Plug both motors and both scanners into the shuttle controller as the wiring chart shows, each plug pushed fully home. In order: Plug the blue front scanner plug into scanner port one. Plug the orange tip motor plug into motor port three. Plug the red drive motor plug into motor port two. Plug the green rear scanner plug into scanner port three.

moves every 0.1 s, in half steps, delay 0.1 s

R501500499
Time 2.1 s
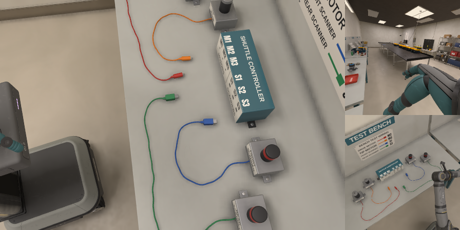C568 R442589262545573448437485424081t513490603i518589604m503590605e373604326

B505499500
B516496500
B531491500
B545487500
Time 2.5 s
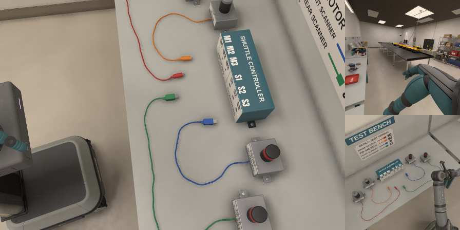C568 R447588262545573448437485424081t513490603i518589604m503590605e380604327

B554485500
B558485500
B555486500
B547488499
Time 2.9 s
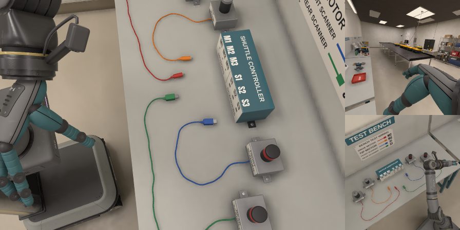C568 R472589265545573448437485424081t513490603i518589604m503590605e403604329

B534491499
B518495500
hold
hold
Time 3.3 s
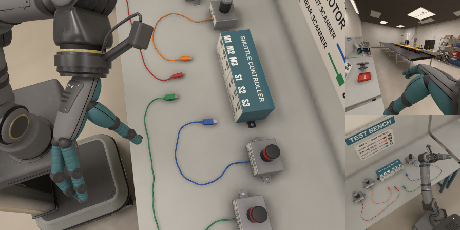C568 R481589265545573448437485424081t513490603i518589604m503590605e412604330

hold
hold
hold
hold
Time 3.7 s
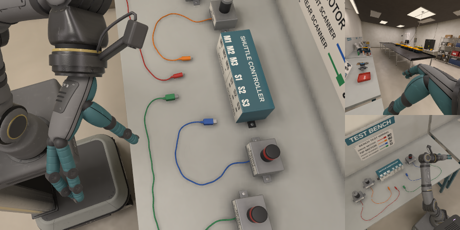C568 R481589265545573448437485424081t513490603i518589604m503590605e412604330

hold
Rm500498500
Ri498500500m500483498
Ri496500500m500460486
Ri495500500m501452466
Rm502464461
Rm502484470
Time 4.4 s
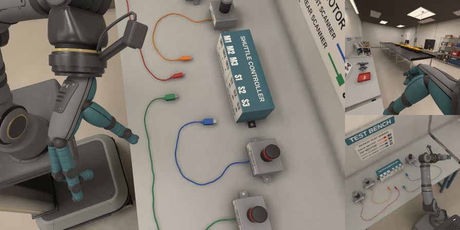C568 R480589265545573448437485424065t513490603i514589604m504545584e412604330

hold
hold
hold
R504504498501498501500
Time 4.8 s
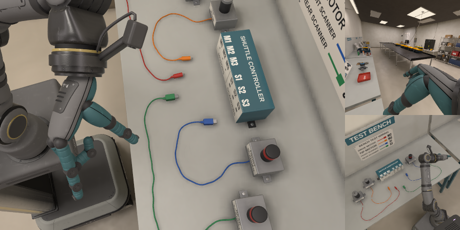C568 R480589265545573448437485424060t513490603i513587604m505536563e412604330

R514518497506494503500
R532544495514486505500e504500496
R555578494523476508500e508500491
R576616494534466510500e511500488
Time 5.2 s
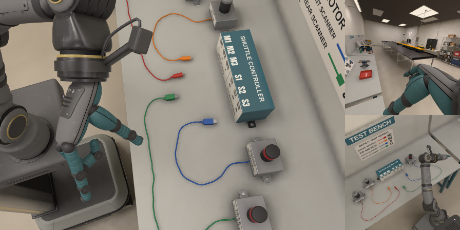C568 R484594265546576455442488420060t513490603i513587604m505536563e412604329

R593650502546454510500e511498483
R604680515558448505500e512496478
R607704534569444499500e513494474
R605716554576444489500e512494470
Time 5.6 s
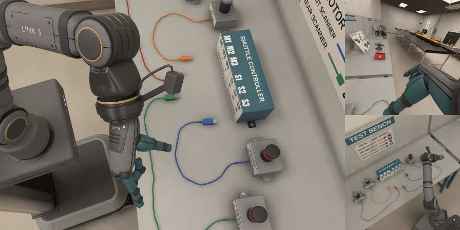C568 R499619268549586489463509407060t513490603i513587604m505536563e415603327

R599718573583448479500e510494466
R587708586587458466500e509494461
R571692591586474457500e506494459
R552674582582494450500e503492459
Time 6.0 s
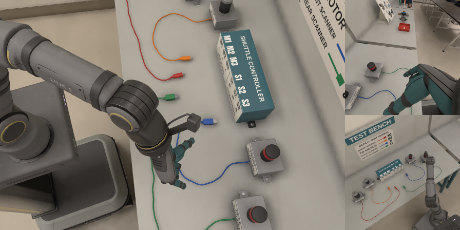C568 R513652281557573538490551415060t513490603i513587604m505536563e417603322

R536656569567512448500
R530632556536518449500
R530606550496516455500
R529582549462510462500
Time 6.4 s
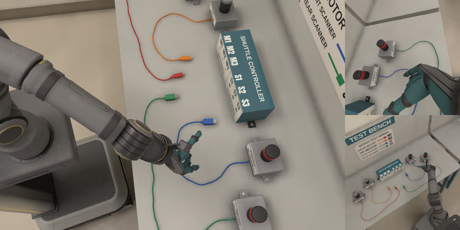C568 R520672292574544551503573431060t513490603i513587604m505536563e418602318

R520564552441506467500
R511544562435502470500e504506520
R503522579435500473500e497504521
R494502598440500477500e492504523
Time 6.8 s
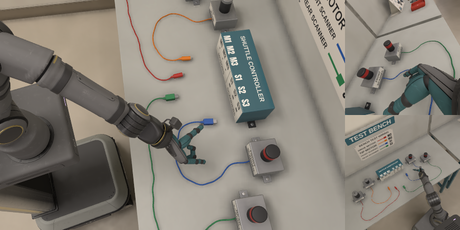C568 R523680300583544536513547413060t513490603i513587604m505536563e418603321

R480494607446504482500e488502524
R464492603449506491500e487500523
R451496591453508497500e487500520
R443500576458510504500e486500517
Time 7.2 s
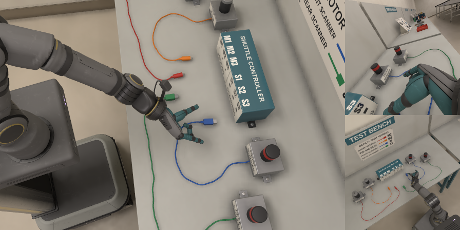C568 R519679316586545522514520403060t513490603i513587604m505536563e416603324

R443502559463510507500e489500515
R448502544471510508500
R459502530479506508500
R472502518486504506500
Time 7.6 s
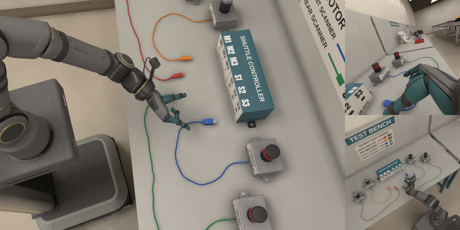C568 R511680323585551509508503400060t513490603i513587604m505536563e414603326

hold
R494502503
hold
hold
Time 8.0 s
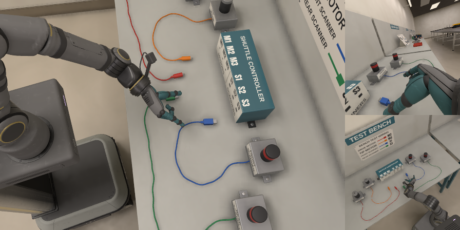C568 R509680324585553507508500400060t513490603i513587604m505536563e414603326

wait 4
R503498497
hold
hold
R501500499
hold
hold
R510506498t500503501i500497501
R518514498t500508501i500491501
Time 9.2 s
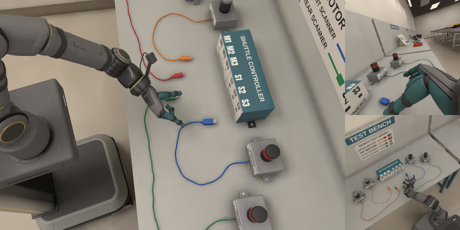C568 R509680324585553507508500400060t513490603i513587604m505536563e414603326

R530526498500502500500t500511501i500488501
R538534497t500512501i500489500
R545540496t500511500i500491500
R549544497t500511500i500490500
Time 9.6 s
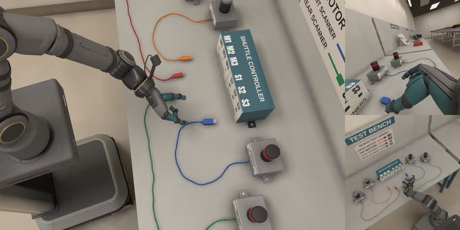C568 R513684324585553506507500400042t513501605i513574606m505536563e419606331

R551548495t500511500i500489500
R551550495t500510500
R549552497t500508500
R548552495t500500499i500495499m500500499
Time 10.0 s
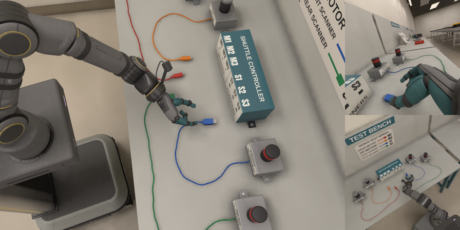C568 R521691324585553506507500400024t513513605i513563606m505536563e427613336

R544554497501502501500t500504499i501491498m500500498
R539554496t500501500i500499500m499500500
R531550499t500505500i500497500m499500500
R524544498500500500500t500501500i500501501m500500501
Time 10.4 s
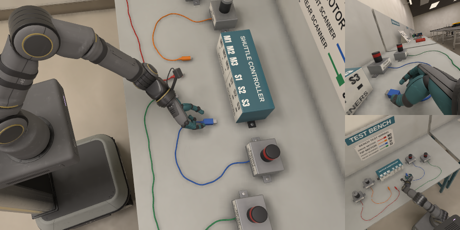C568 R527699323585553505506500400018t513516604i513558605m505536562e433620339

R514532499t500504500i500496500
R510520498t500504500i500496500
R504510498i500495500
R503508500t499504500i500496500
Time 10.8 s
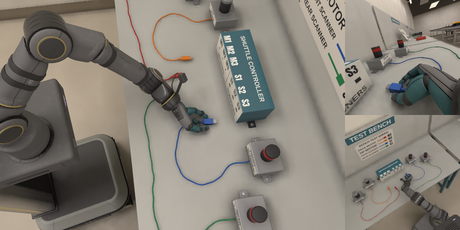C568 R530704323585553505506500400013t514520604i513556605m505536562e436623340

Rt499504500i500496500
Rt499504500i500495500
Rt498505500
Rt498505500i499494500
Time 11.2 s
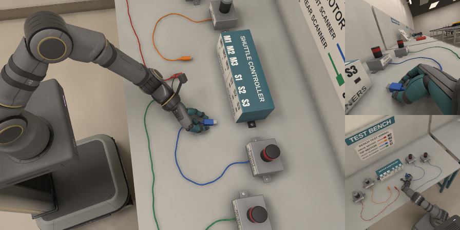C568 R530704323585552505506500400009t514523605i514553606m505536562e436623340

Rt498501499i499497499
Rt499506498i500492497m500500499
Rt500511496i502487495m500500497
Rt500514496i502485494
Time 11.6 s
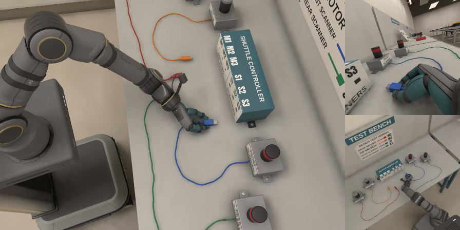C568 R530704323585552505506500400007t514524604i514551606m505536562e436624340

R501504501m500500497
R502488504i501486495m500500497
R502470513
R504452534500496503500
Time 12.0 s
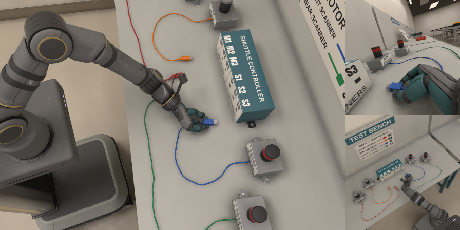C568 R530704323585553505506500400006t514525604i514550605m505536558e435623340

R508442556501494501500t500509498i501491497m500500497
R513448586500490503500t500505499i501494499
R519462608499488501500
R527480612499486501500i501494498m500501499
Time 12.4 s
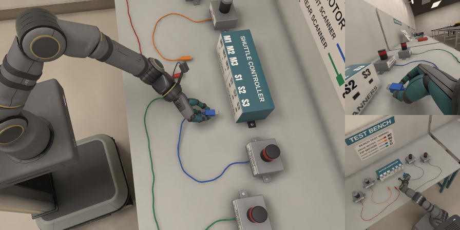C568 R531696332584554508509500400007t513525604i513551606m506537555e433620340

R532494604500488500500
R535504574501490501500
R534508548
R525506526
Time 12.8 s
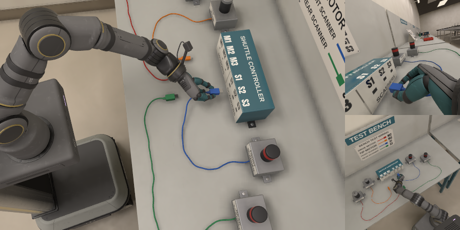C568 R536695347583554512515500401007t513524605i513551605m506538555e435624342

hold
R506500503500498500500
hold
hold
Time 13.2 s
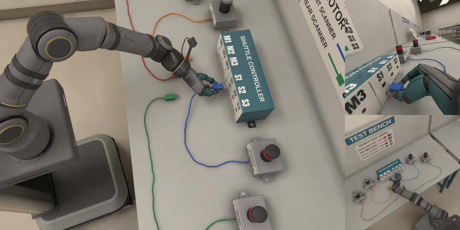C568 R538696350583555514516500401007t513524605i513551605m506538555e436626343

R501500499
hold
R506498500501498496500
R510494498501498493500
R514492499
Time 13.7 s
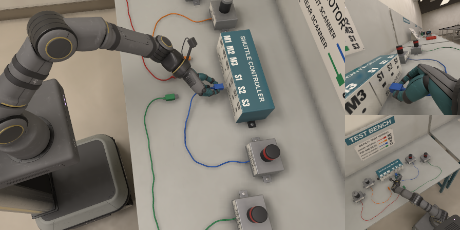C568 R538695350583554514517500401007t513524605i513551605m506538555e436626343

R514494499
R516496501t501507498
R513500501
R510500501
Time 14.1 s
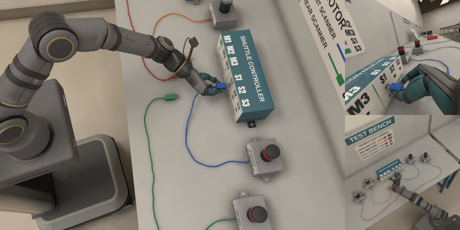C568 R541694350584552515517500402007t513524604i513551605m506538555e437627343

hold
hold
Rt501508498i501492498
Rt502510497i502490497m500500499
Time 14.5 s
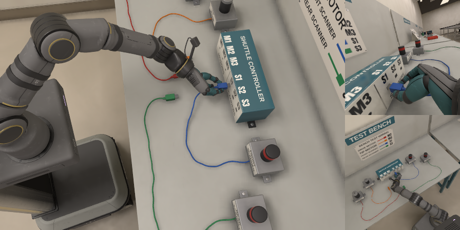C568 R541695350584552515517500402007t513525604i513551605m506538555e437628343

Rt502511497i502489497
Rt502513496i502487495
R506500500t503521492i504478490
R508500500503500500500t504528488i505473486
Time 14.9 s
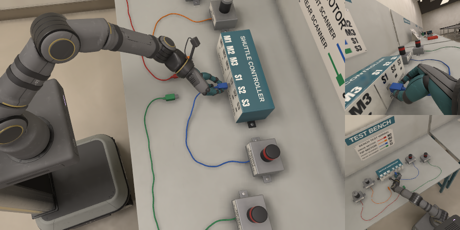C568 R541695350584552515517500402006t513525604i513550605m506538554e437628343

R511500502m500500499
R513498504506500500500
R514498505i505473486
R514498505506500500500
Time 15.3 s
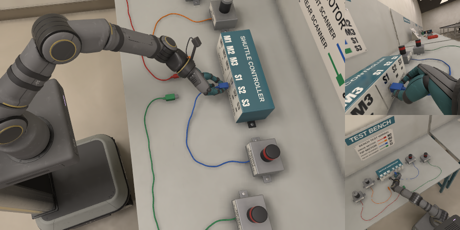C568 R542695351584552516517502401005t513526604i513550605m506538553e438628343

R517498505506498500500
R519500506507498501500
R520500508
R523500508
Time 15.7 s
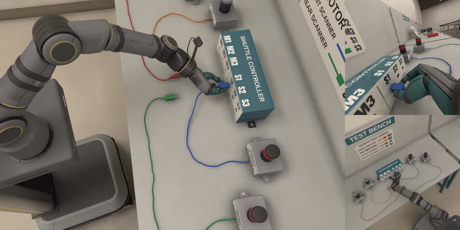C568 R543694351584552517517505402005t512527604i513550605m506538553e439628342

hold
hold
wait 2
R509500503t507527488
R504500501t506521492i504479491
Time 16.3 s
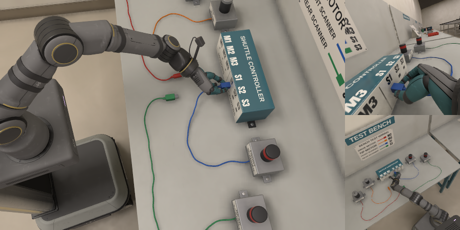C568 R544694351584552517517505402005t511527604i513551605m506538553e439629342

R501500499t502507498i501492498
R500500500t500499500i500501500
R500500500500500500500i500501500
Rt500499500i500502500
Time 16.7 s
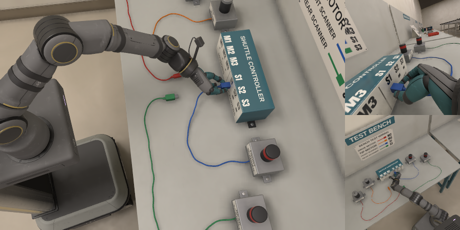C568 R544694351584552518518505402008t511525604i513553606m506538553e439628342

Rt500498500i500502500
Rt500495500i500505500m500500501
Rt501495500i500505499m500498503
Rt501497501i500503500m500499506
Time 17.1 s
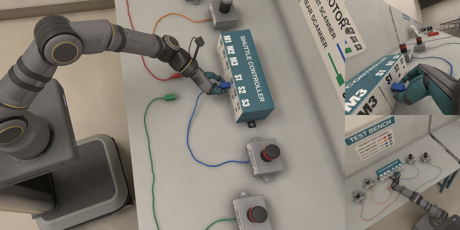C568 R544694351584552518517505402013t511521604i513557605m506537554e439628342

Rm500499507
hold
R496490499t501501500m500500502
R486478501m500500502
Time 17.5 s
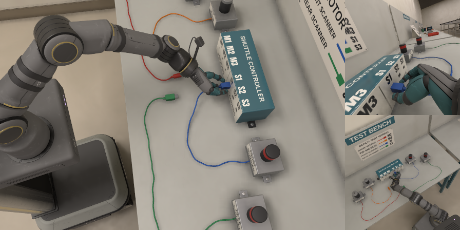C568 R544694351584552518517505402015t512520605i513558606m506536560e439628342

R469462510t501497500i500503500
R446452523
R424450541497502500500i500503500m500501501
R403456560497504500500
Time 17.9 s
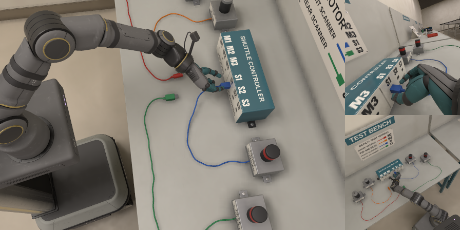C568 R537688354584552518518505402018t513518605i513561606m506536562e434622341

R389468575494508500500
R381482586e443480529
R379498592496508502500
R380514593496508502500
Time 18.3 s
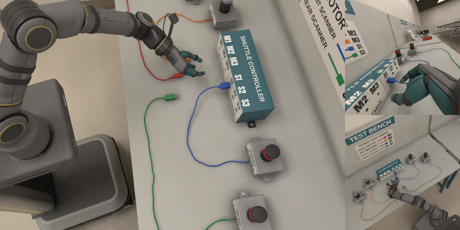C568 R520684366584552514515503401019t513517605i513562606m506537562e425618344

R388530587496510502500
R402544578494508500500
R427550561
R452552540497506500500
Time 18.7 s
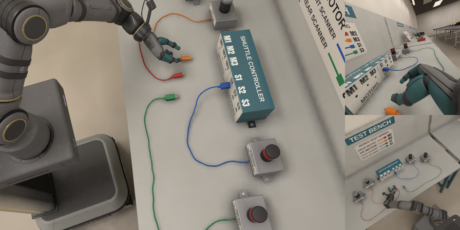C568 R504690378585552509511501401019t513517605i513562606m506537562e421621351

R472544521
hold
R494514503
hold
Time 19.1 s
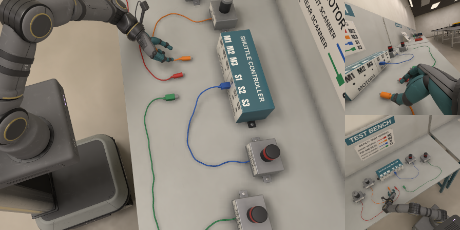C568 R501695381585552507509500400019t513517605i513562606m506537562e421625354

hold
hold
R517502499
R531508502
R552518502
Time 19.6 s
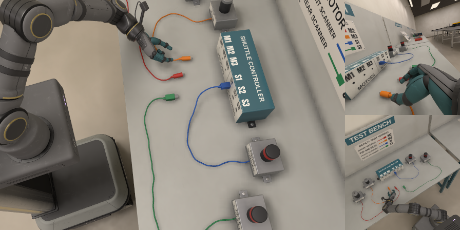C568 R501695381585552507509500400019t513517605i513562606m506537562e422626354

R562530503
R560538504500498500500
R550542502t500505500i500496500
R533536500t500507500i500494500
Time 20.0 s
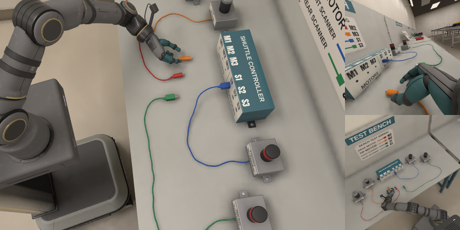C568 R510700382585553507509500400019t513517605i513561606m506537562e427633356

R520526499i500494500
R508514500t500506500i500494500
R504508498t500505500i500494500
Rt499505500i500494500
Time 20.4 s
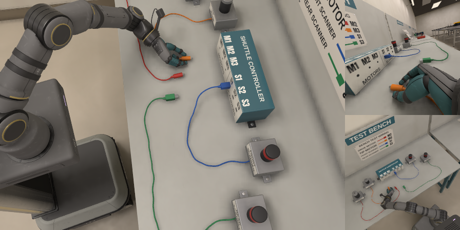C568 R513704382585552508509500400009t513524605i513555606m506537562e428636357

Rt499506500i500493500
Rt499506499i500492499
Rt500505498i501494498
Rt500509497i502489496m500500498
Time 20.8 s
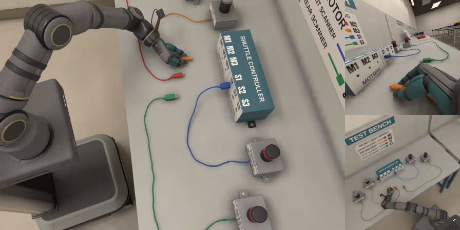C568 R513704382585552508509500400004t513528605i513551607m506537562e428636357

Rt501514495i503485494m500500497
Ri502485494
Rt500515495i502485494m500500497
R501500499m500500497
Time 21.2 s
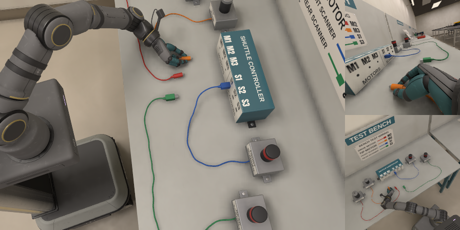C568 R513704382585552508509500400003t514528605i514550606m506537560e428636357

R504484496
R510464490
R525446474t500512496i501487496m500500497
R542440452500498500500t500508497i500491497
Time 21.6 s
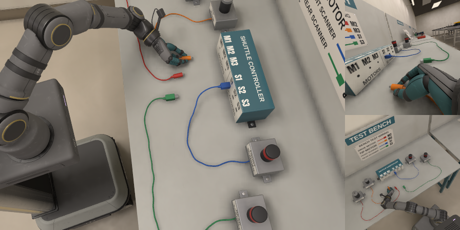C568 R514701382585552508509500400003t513528605i514550606m506537557e428633356

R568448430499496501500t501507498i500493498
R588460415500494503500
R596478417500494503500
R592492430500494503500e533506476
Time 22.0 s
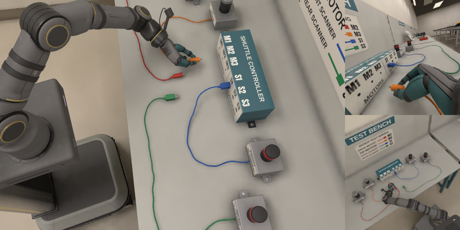C568 R524694372584553509511500401004t513527605i513550606m506537554e432629350

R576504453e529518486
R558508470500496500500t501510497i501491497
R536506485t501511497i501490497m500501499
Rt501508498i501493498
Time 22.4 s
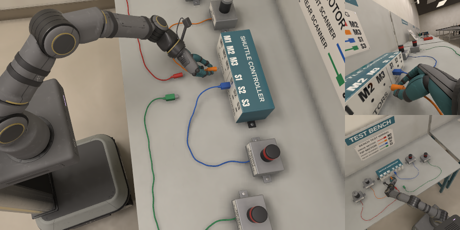C568 R536694365583554511514500401004t513527605i513550606m506537554e436631348

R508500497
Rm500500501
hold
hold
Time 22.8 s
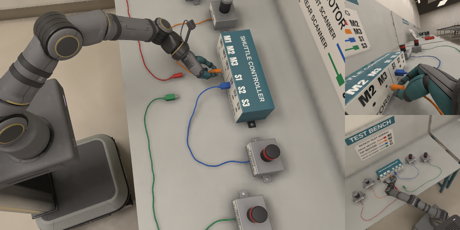C568 R537695365584554512514500401004t513528605i513550606m506538554e437632348

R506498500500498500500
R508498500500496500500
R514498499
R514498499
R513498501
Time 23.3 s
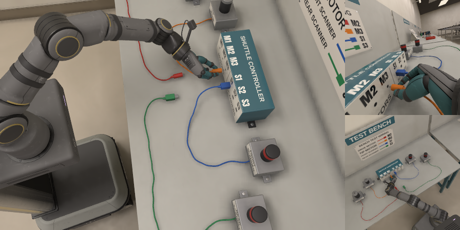C568 R539694365583554513516500401004t513528605i513550606m506538555e437633348

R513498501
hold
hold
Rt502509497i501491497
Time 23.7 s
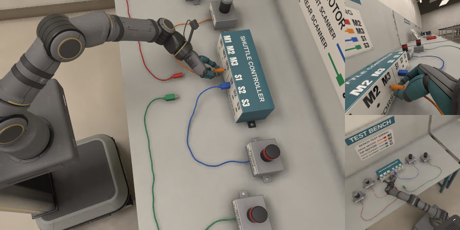C568 R540694365583554513516500401004t513528605i513550606m506538555e438633347

Rt503511497i502490497m500500499
Rt503512496i502488496
Rt503513496i502487495
Rt503517494i503483493
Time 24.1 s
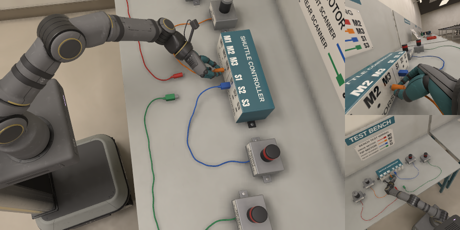C568 R540694365583554513516500401003t513528604i513550606m506538554e438633347

R506500500t504526489i505475488
R509500503t505529486i506472485
R511500502503500500500m500500499
R513502504i506472485
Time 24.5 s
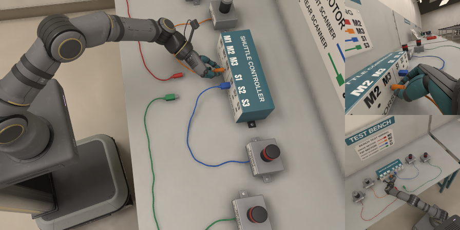C568 R540694365583554513516500401002t513529604i513550605m506538554e438634347

R516500504
R517502505503498500500
R519500506503498500500
R520500508
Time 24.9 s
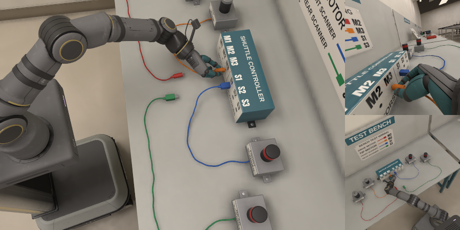C568 R541694366583554514515501401002t513530604i513550606m506538553e439635347

R520500508
R519502506
hold
hold
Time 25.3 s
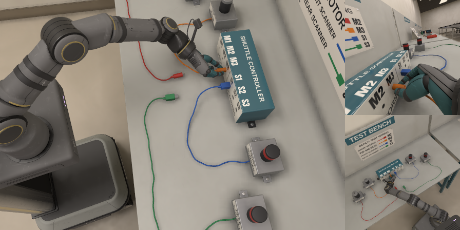C568 R542694366583554514515502401001t513531604i513551606m506538553e440636347

Rt504527487i506470484
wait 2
R509500503
R503500500t503520492i504476490
R500500500t501507498i501491498
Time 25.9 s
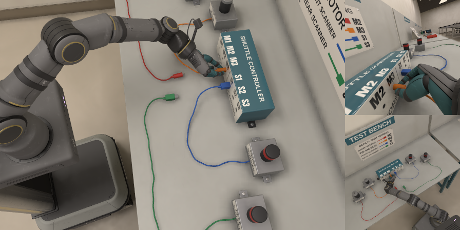C568 R542694366583554514516502401001t512531604i513551606m506538553e440636347

R499500499t500499500i500501500
Rt500499500i499501500
Rt500498500i500501500
R500500500501500501500t500498500i500502500
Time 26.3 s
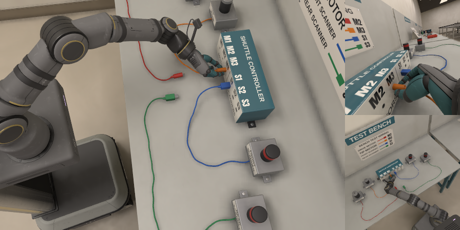C568 R542694366583553515516502401005t512528604i513554606m506538553e439635347

Rt500494500i500505499m500500501
Rt501494500m500500503
Ri500502499m500499504
R500498497m499500505
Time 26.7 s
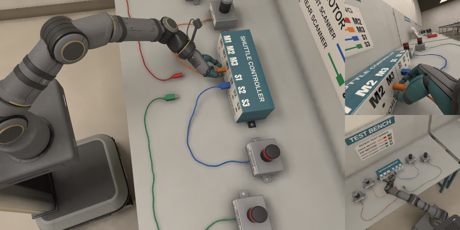C568 R542694366583554515516503401012t512523604i513558605m506537555e439635347

Ri500499500m499500505
R496492496i500499500m500500502
R487480496m500500502
R469466495t500495500i500504500m500500502
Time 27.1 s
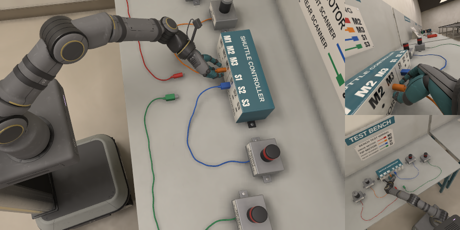C568 R541693366583554515516503401013t512522604i513557605m505537559e439634347

R447454492500498500500
R422450490499496499500m500500502
R398454487499494499500
R378466487497492500500m500500501
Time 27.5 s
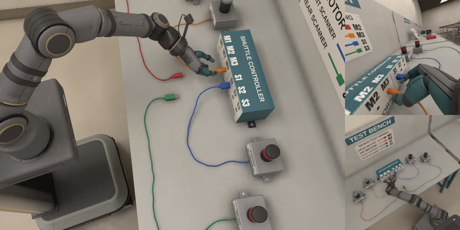C568 R532687365583553516518502402019t512518604i513562605m505537561e432623345

R366480485497490500500
R362498484497490500500
R362514484497488500500
R372530485499490501500
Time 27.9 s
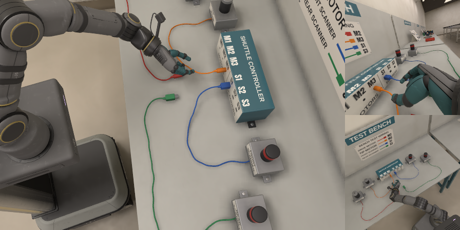C568 R511685363582553520524501403019t512517604i513562605m505537562e420611340

R389544487499490501500
R416552490499492501500
R446554493
R472542495499496501500
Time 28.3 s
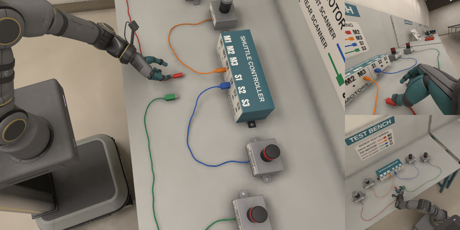C568 R496692361581553524528500404019t512517604i513562605m505537562e415609339

R487526496
R494514497
hold
R500502500500500500500
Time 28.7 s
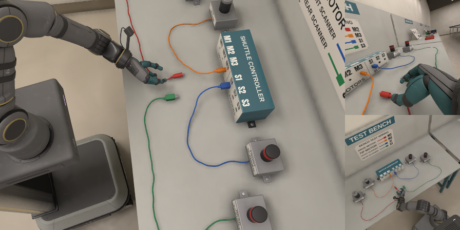C568 R494695361581554525529500404019t512517604i513562605m505537562e415610340

hold
hold
R516502504
R531508507e509516517
R550518514
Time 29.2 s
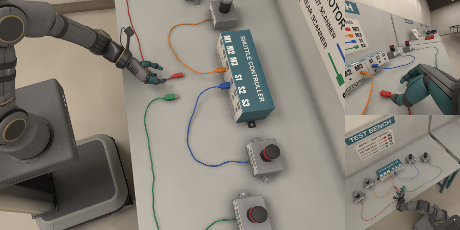C568 R496695362581554525529500404019t512517604i513562605m505537562e416611341

R560530518
R557538515
R547542511t500502501i500497500
R531536507t500504501i500495500
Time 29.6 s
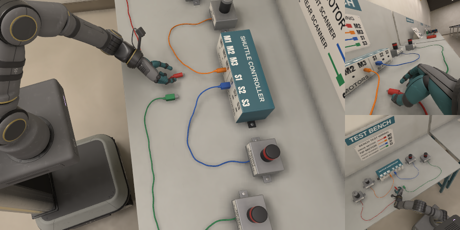C568 R504701364581554524529500404019t512518604i513561605m505537562e421616346

R519526504
R510516501t500505500i500495500
Rt500506500i500495500
Ri500495500
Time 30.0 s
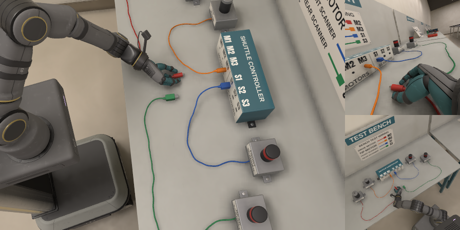C568 R506704365581554525529500404012t514522605i513556605m505537562e423619348

Rt499505500i500495500
Rt499506500i500494500
Rt499506500i500494500
Rt499506500i501494500
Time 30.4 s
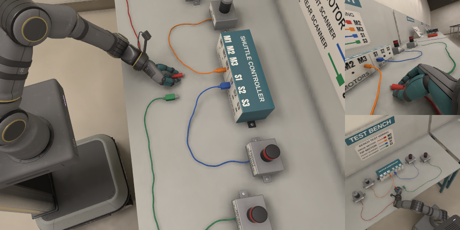C568 R507704365581553524529500404005t514527605i513552606m505537562e423619348

Rt499506498i501494498
Rt500511496i502489496m500500498
Rt500515494i502485494m500500497
R500500500
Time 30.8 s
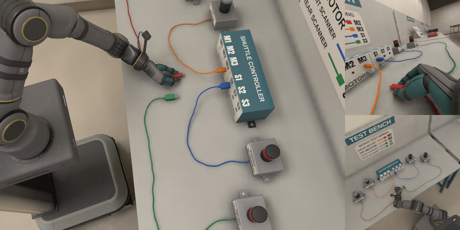C568 R507704365581554525529500404003t514528605i514550606m505537560e423619348

R501484499t500516494i502485494m500500497
R504462501500502500500
R513434504500504500500t500513496i502487495m500500497
R526414508501506501500t500509497i501491497
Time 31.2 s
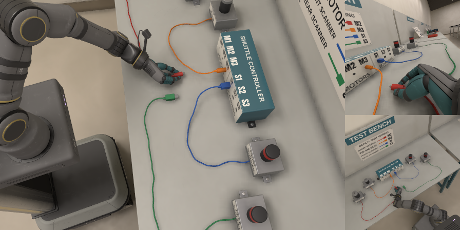C568 R507700365581554524529500404003t514529605i514550606m505537558e422617346

R553408519501510501500t500507498i501492498m500500497
R580414528500512503500
R606444539499514501500
R619480542499512501500t501509498i501490497
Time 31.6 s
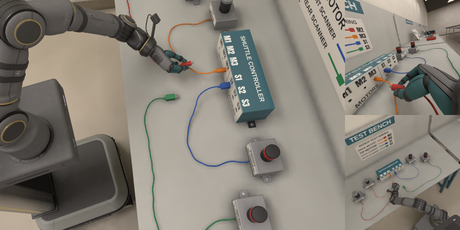C568 R517687369582555519523500403004t513528605i514551606m505537555e424617344

R612516538500512500500t501511497i501489496m500500499
R596540529500510500500t501513496i501487495
R567548519t501514495i502486495m500501498
R544546511500504500500t502515495i503486495
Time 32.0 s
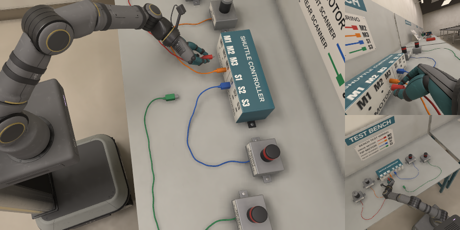C568 R532690374582555514517500401003t513528605i513550606m505537554e434631349

R526532505t502516495i503485495
R511518502t501514496i502487496
Rt501509497i500491497
Rt501507498i500491497m500499501
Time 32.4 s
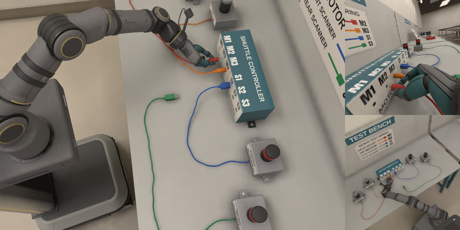C568 R535694375582555513516500401003t513529605i513551606m505538553e437636350

hold
Rt501508498i501492498
Rm500500501
R506498500501502499500
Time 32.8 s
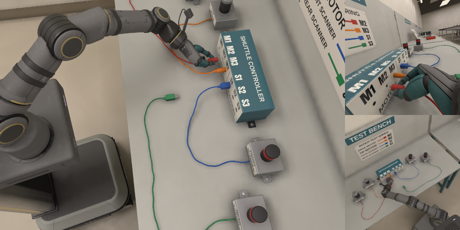C568 R535695375582555513516500401004t514528605i513551606m505537554e437636350

R510498501501502496500
R513498501
R514498499
R514498499
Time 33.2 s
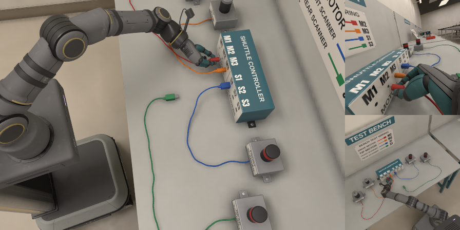C568 R537694376583554513515500401004t514528605i513551606m505537554e438638351

R514500499
hold
Rt502509498i502491497
Rt502510497i502489496
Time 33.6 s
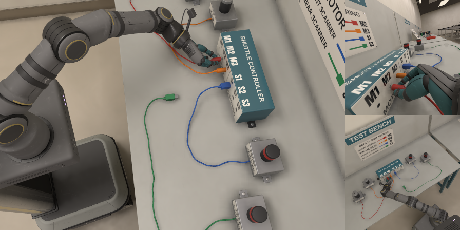C568 R538695376584553513515500401004t513528605i513551606m505537554e439639351

Rt502512497i502488496m500500499
Rt503513496i502487496
Rt503514495i502486495
Rt503518493i503481492
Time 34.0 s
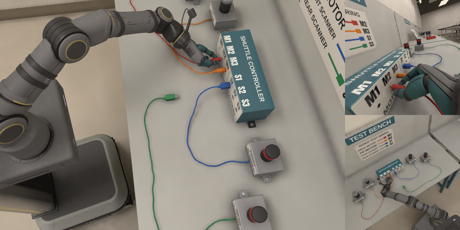C568 R538695376584553513515500401003t513529605i513551606m505537553e439639351

R506498500t504527488i505473487
R509498503503500500500t505530486i506471485
R511498502i506471484
R513500504
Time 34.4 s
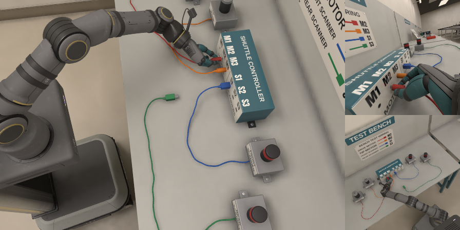C568 R539694376584553513515501401002t513529605i513550606m505537553e439640350

R514500505503500500500
R516500507
R517500505503500500500
R519500506503498500500
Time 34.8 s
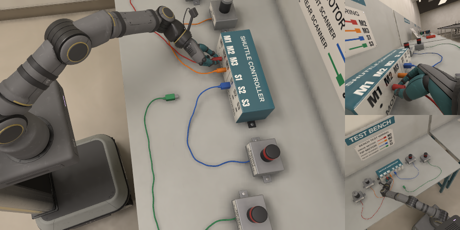C568 R539694376583553513514502401002t512530605i513550606m505537553e440641350

R521498506503498500500
R519500506
hold
hold
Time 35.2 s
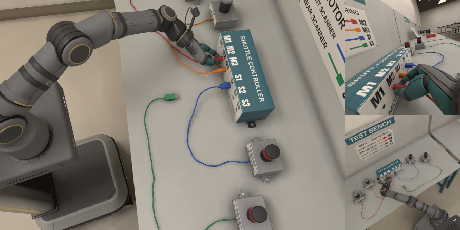C568 R541694377583554514515503401001t512531604i513551606m505537553e440642350

Rt504528486
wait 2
R508500500
R503500497t504521491i504475489
R500500497t501507498i501491498
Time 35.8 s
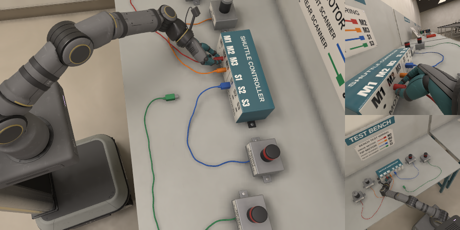C568 R541694377583553514515503401001t511531604i513552606m505537553e440642350

R499500499t500499500i500501500
R499498499i499501500
Rt500499500i500502500
Rt500498500i500502500
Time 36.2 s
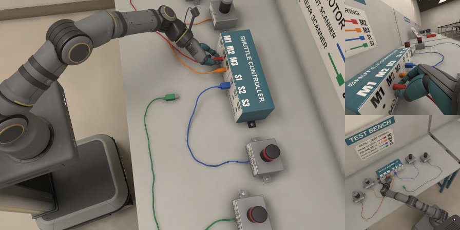C568 R540694377583553514515503401004t511529604i513554606m505537553e440641350

Rt500494500i499505499m500500501
Rt501492500i500504499m500499504
Rt502494500i500502499
Rt501497500i500499500m500500506
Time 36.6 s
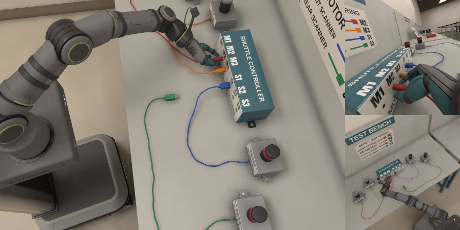C568 R540694377583553514515503401013t512522604i513558605m505536556e440641350

Rt501500500m500500505
R496492496m500500502
R487480493m500500502
R471466484t500495500i500504500m500500502
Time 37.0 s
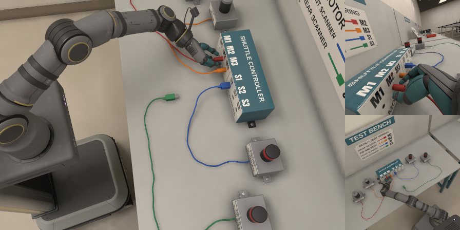C568 R540693376583553514515503401012t512522604i513557606m506536560e439639350

R449456472
R425454457e443400479
R403456440499500501500e427390470
R388466426
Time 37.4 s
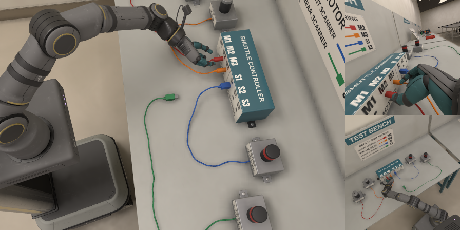C568 R530687372584553515516503401019t512517604i513561606m506536562e432626347

R380476418497500503500
R378488414497500503500
R378498414497498503500
R378510414
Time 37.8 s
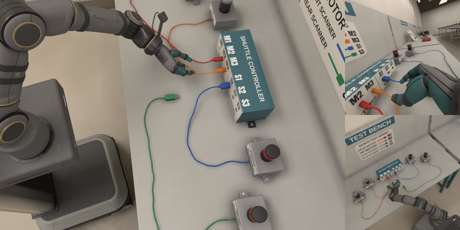C568 R512684359583554515517502401019t512517604i513561606m506536562e420611339

R378520414497498503500
R387532419
R401542427
R424548443497500503500
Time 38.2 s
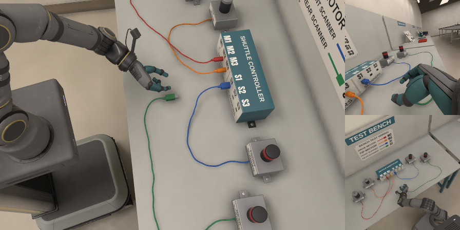C568 R495688347582554516518501402019t512517604i513561606m506536562e412604332

R449550461
R471540478
R487526488
hold
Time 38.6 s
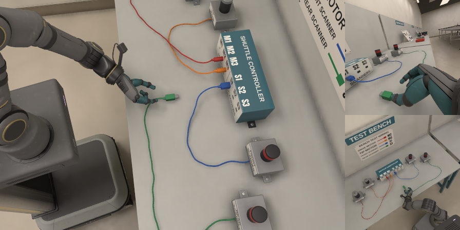C568 R488694342582555515518500402019t512517604i513561606m506536562e412605332

hold
R501502499
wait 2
R516504501
R531510505
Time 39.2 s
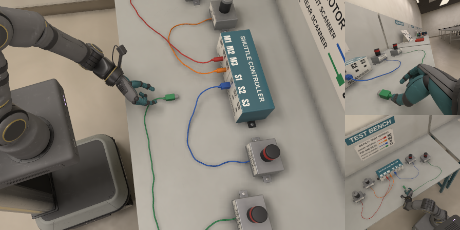C568 R488695342582555515518500402019t512517604i513561606m506536562e413605333

R550520508
R560532512
R558540511
R547544508t500503500i500495499
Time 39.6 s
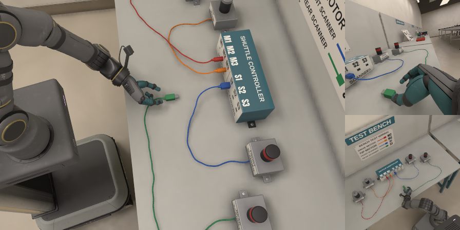C568 R495698343582556515518500402019t512517604i513561606m506536562e418609338

R531538505t500505500i500493499
R517528502i500494500
R508516500t500505500i500496500
Rt500504500i500496500
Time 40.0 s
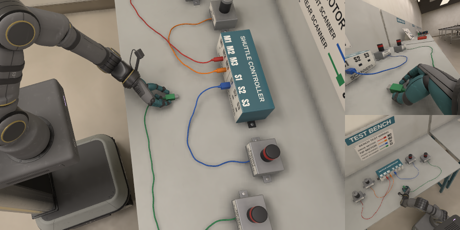C568 R500704344582555515518500402012t513521604i513555605m506536562e421613341

R503506500t499504500i500495500
Rt499504500
Rt499505500i500495500
Rt499503499i500496499
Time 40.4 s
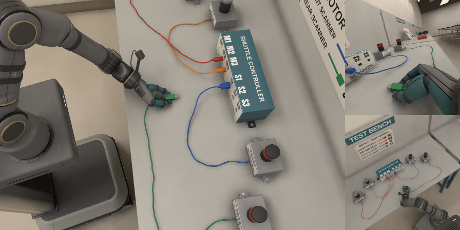C568 R500704344582555515518500402008t514524605i513552606m506536562e421613341

Rt500508497i501491497m500500498
Rt500513496i502487495m500500497
Rt500514496i502487495
Rt500514496i502486495m500500497
R501502501m500500497
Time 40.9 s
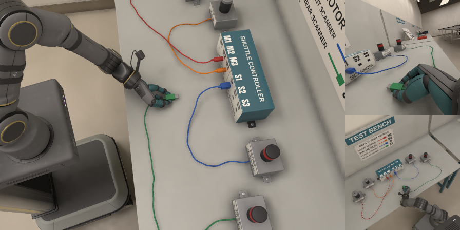C568 R500704344582555515518500402006t514526604i513551605m506537559e422614341

R503484500
R507464498m500500497
R518436492
R535418483t501509497i502491497m500500497
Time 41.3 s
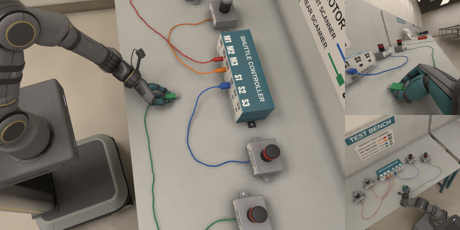C568 R501700344582556515518500402006t513526604i513551605m506537556e420611339

R563414471t500506498i501494498
R591420459500502500500m500501499
R613438449
R627460446500502500500t501506499
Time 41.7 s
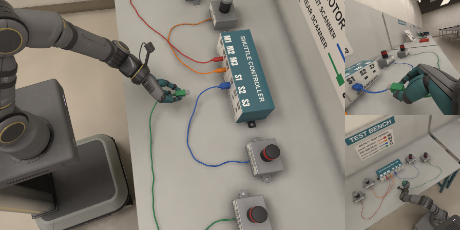C568 R512688339582556515518500402007t513525604i513551605m506537554e420608333

R634486444500502500500t501508498i501492498
R635510448t501509498i501491498
R621530455500502500500t501511497i502490497m500500499e576562519
R602544467t501512497i502488496e570564519
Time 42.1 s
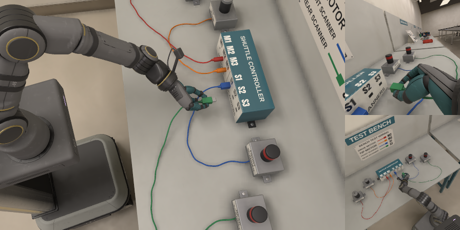C568 R532687332582556514516500401007t513525604i513551606m506538554e430614334

R573546480t501513496i502487495e556558516
R549542488500500500500i502487495e541546511
R527530495t501514496e524530509
R513518498t501512497i502489497
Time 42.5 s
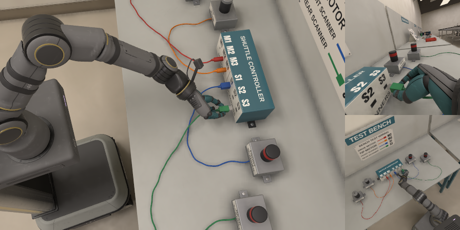C568 R542694329582556513516500401006t513525604i513551605m506538553e437622336

Rt501507498i501493498
Rt501506498i501494498
Rm500500501
hold
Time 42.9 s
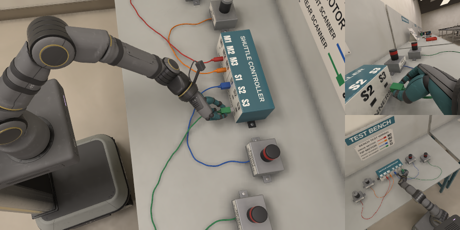C568 R542695329582556513516500401007t514525604i513551605m506538553e438623336

hold
R503498497
R508496497
R511496497
R513498498
R513500501
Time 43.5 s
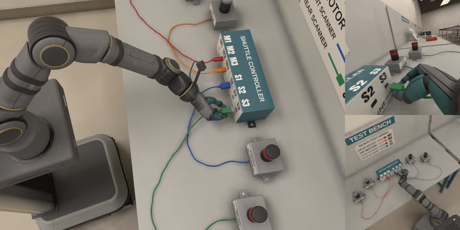C568 R544694329582556513516500401007t514525604i513551605m506538554e439623336

R513500501
hold
hold
Rm500500501
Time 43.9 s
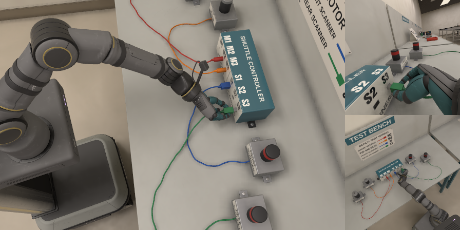C568 R545694329582556513516500401007t513525604i513551605m506538554e440624336

Rt501508498i501492497
Rt501510498i501490497m500500499
Rt501511497i501489496
Rt502515496i503485495
R506500500501500501500t503524491i504477490
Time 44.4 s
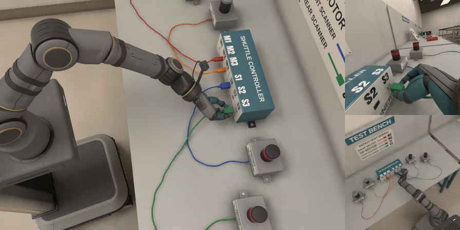C568 R545694329582556513516500401006t513526604i513551605m506538553e440624336

R510500501t504528488i506473487
R513500504504500501500i505473486
R514500505504500501500
R514500505506500500500
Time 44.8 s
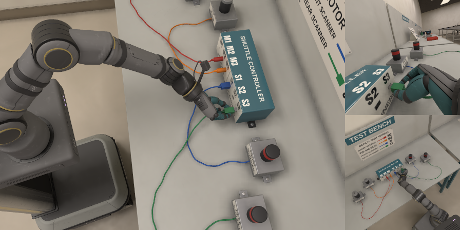C568 R546695330581557514516502401005t513527604i513551605m506537553e440624335

R514498505506500500500
R516498507506500500500
R519500506506500500500
R520502508504498501500
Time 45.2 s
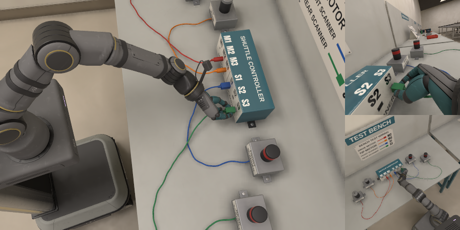C568 R547694330581556515515504401005t512527604i513551605m506537553e441625335

R522502509
R520502508
hold
hold
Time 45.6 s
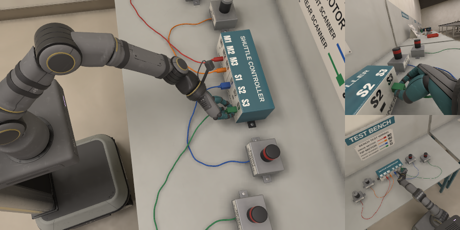C568 R548694330581557516515505401004t511528604i513551605m506537553e442625334

hold
R509500503
R503500500t505520492i504478491
R500500500t502507498i501492498
R499500499500500500500t500499500i500501500
Ri500501500
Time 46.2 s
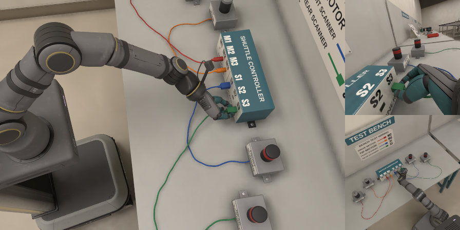C568 R548694330581557516516505401006t512526604i513553606m506537553e441625334

Rt500498500i500502500
Rt500498500i500502500
Rt500495500i500504500m500500501
Rt501496500m500499504
Rm500499506
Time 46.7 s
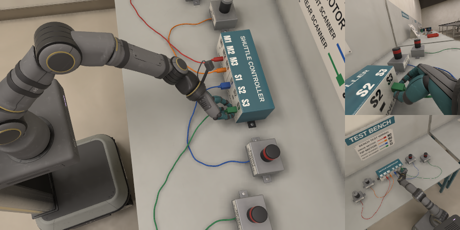C568 R548694330581557516516505401012t511523604i513556606m506537554e441625334

Rm500499506
Rm499500505
R496492499m499500504
R489478498m500500502
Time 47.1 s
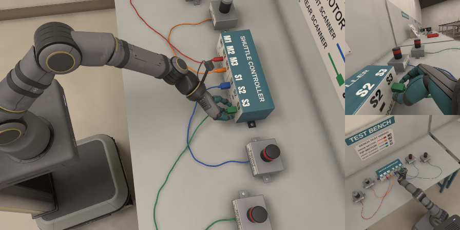C568 R548694330581557516516505401014t512521604i513558606m505536560e441625334

R474458495t501494501i500505500
R459440492t501489501i500511500
R440424488t500484501i500516500
R420414486t500486500i500513500
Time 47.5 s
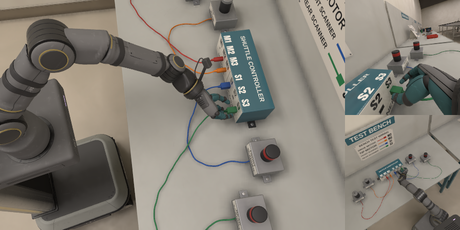C568 R544688329581556516516505401024t513514605i513565606m506536562e436618332

R406414484
R399420482
R405432482
R417446486
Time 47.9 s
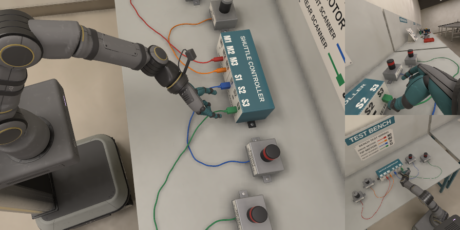C568 R530675327581556516516505401040t513503605i513575606m506536562e422606325

R440462491
R464478494
hold
hold
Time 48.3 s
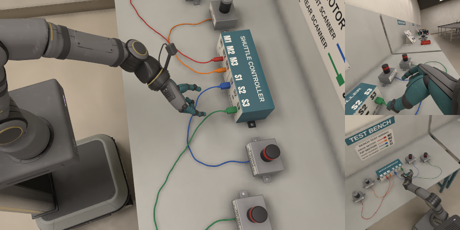C568 R521669325581556516516505401041t513502605i513575606m506536562e415602321

hold
hold
hold
hold
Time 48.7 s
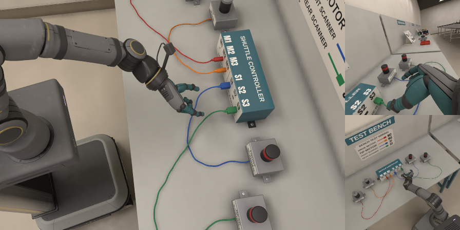C568 R520669325581557516516505401041t513502605i513575606m506536562e415602321

hold
hold
hold
hold
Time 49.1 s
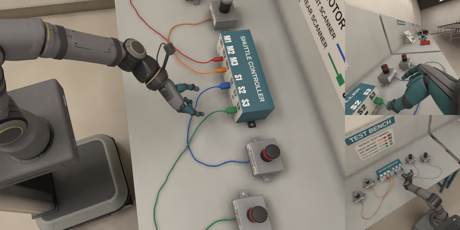C568 R520669325581557516516505401041t513502605i513575606m506536562e415602321

done
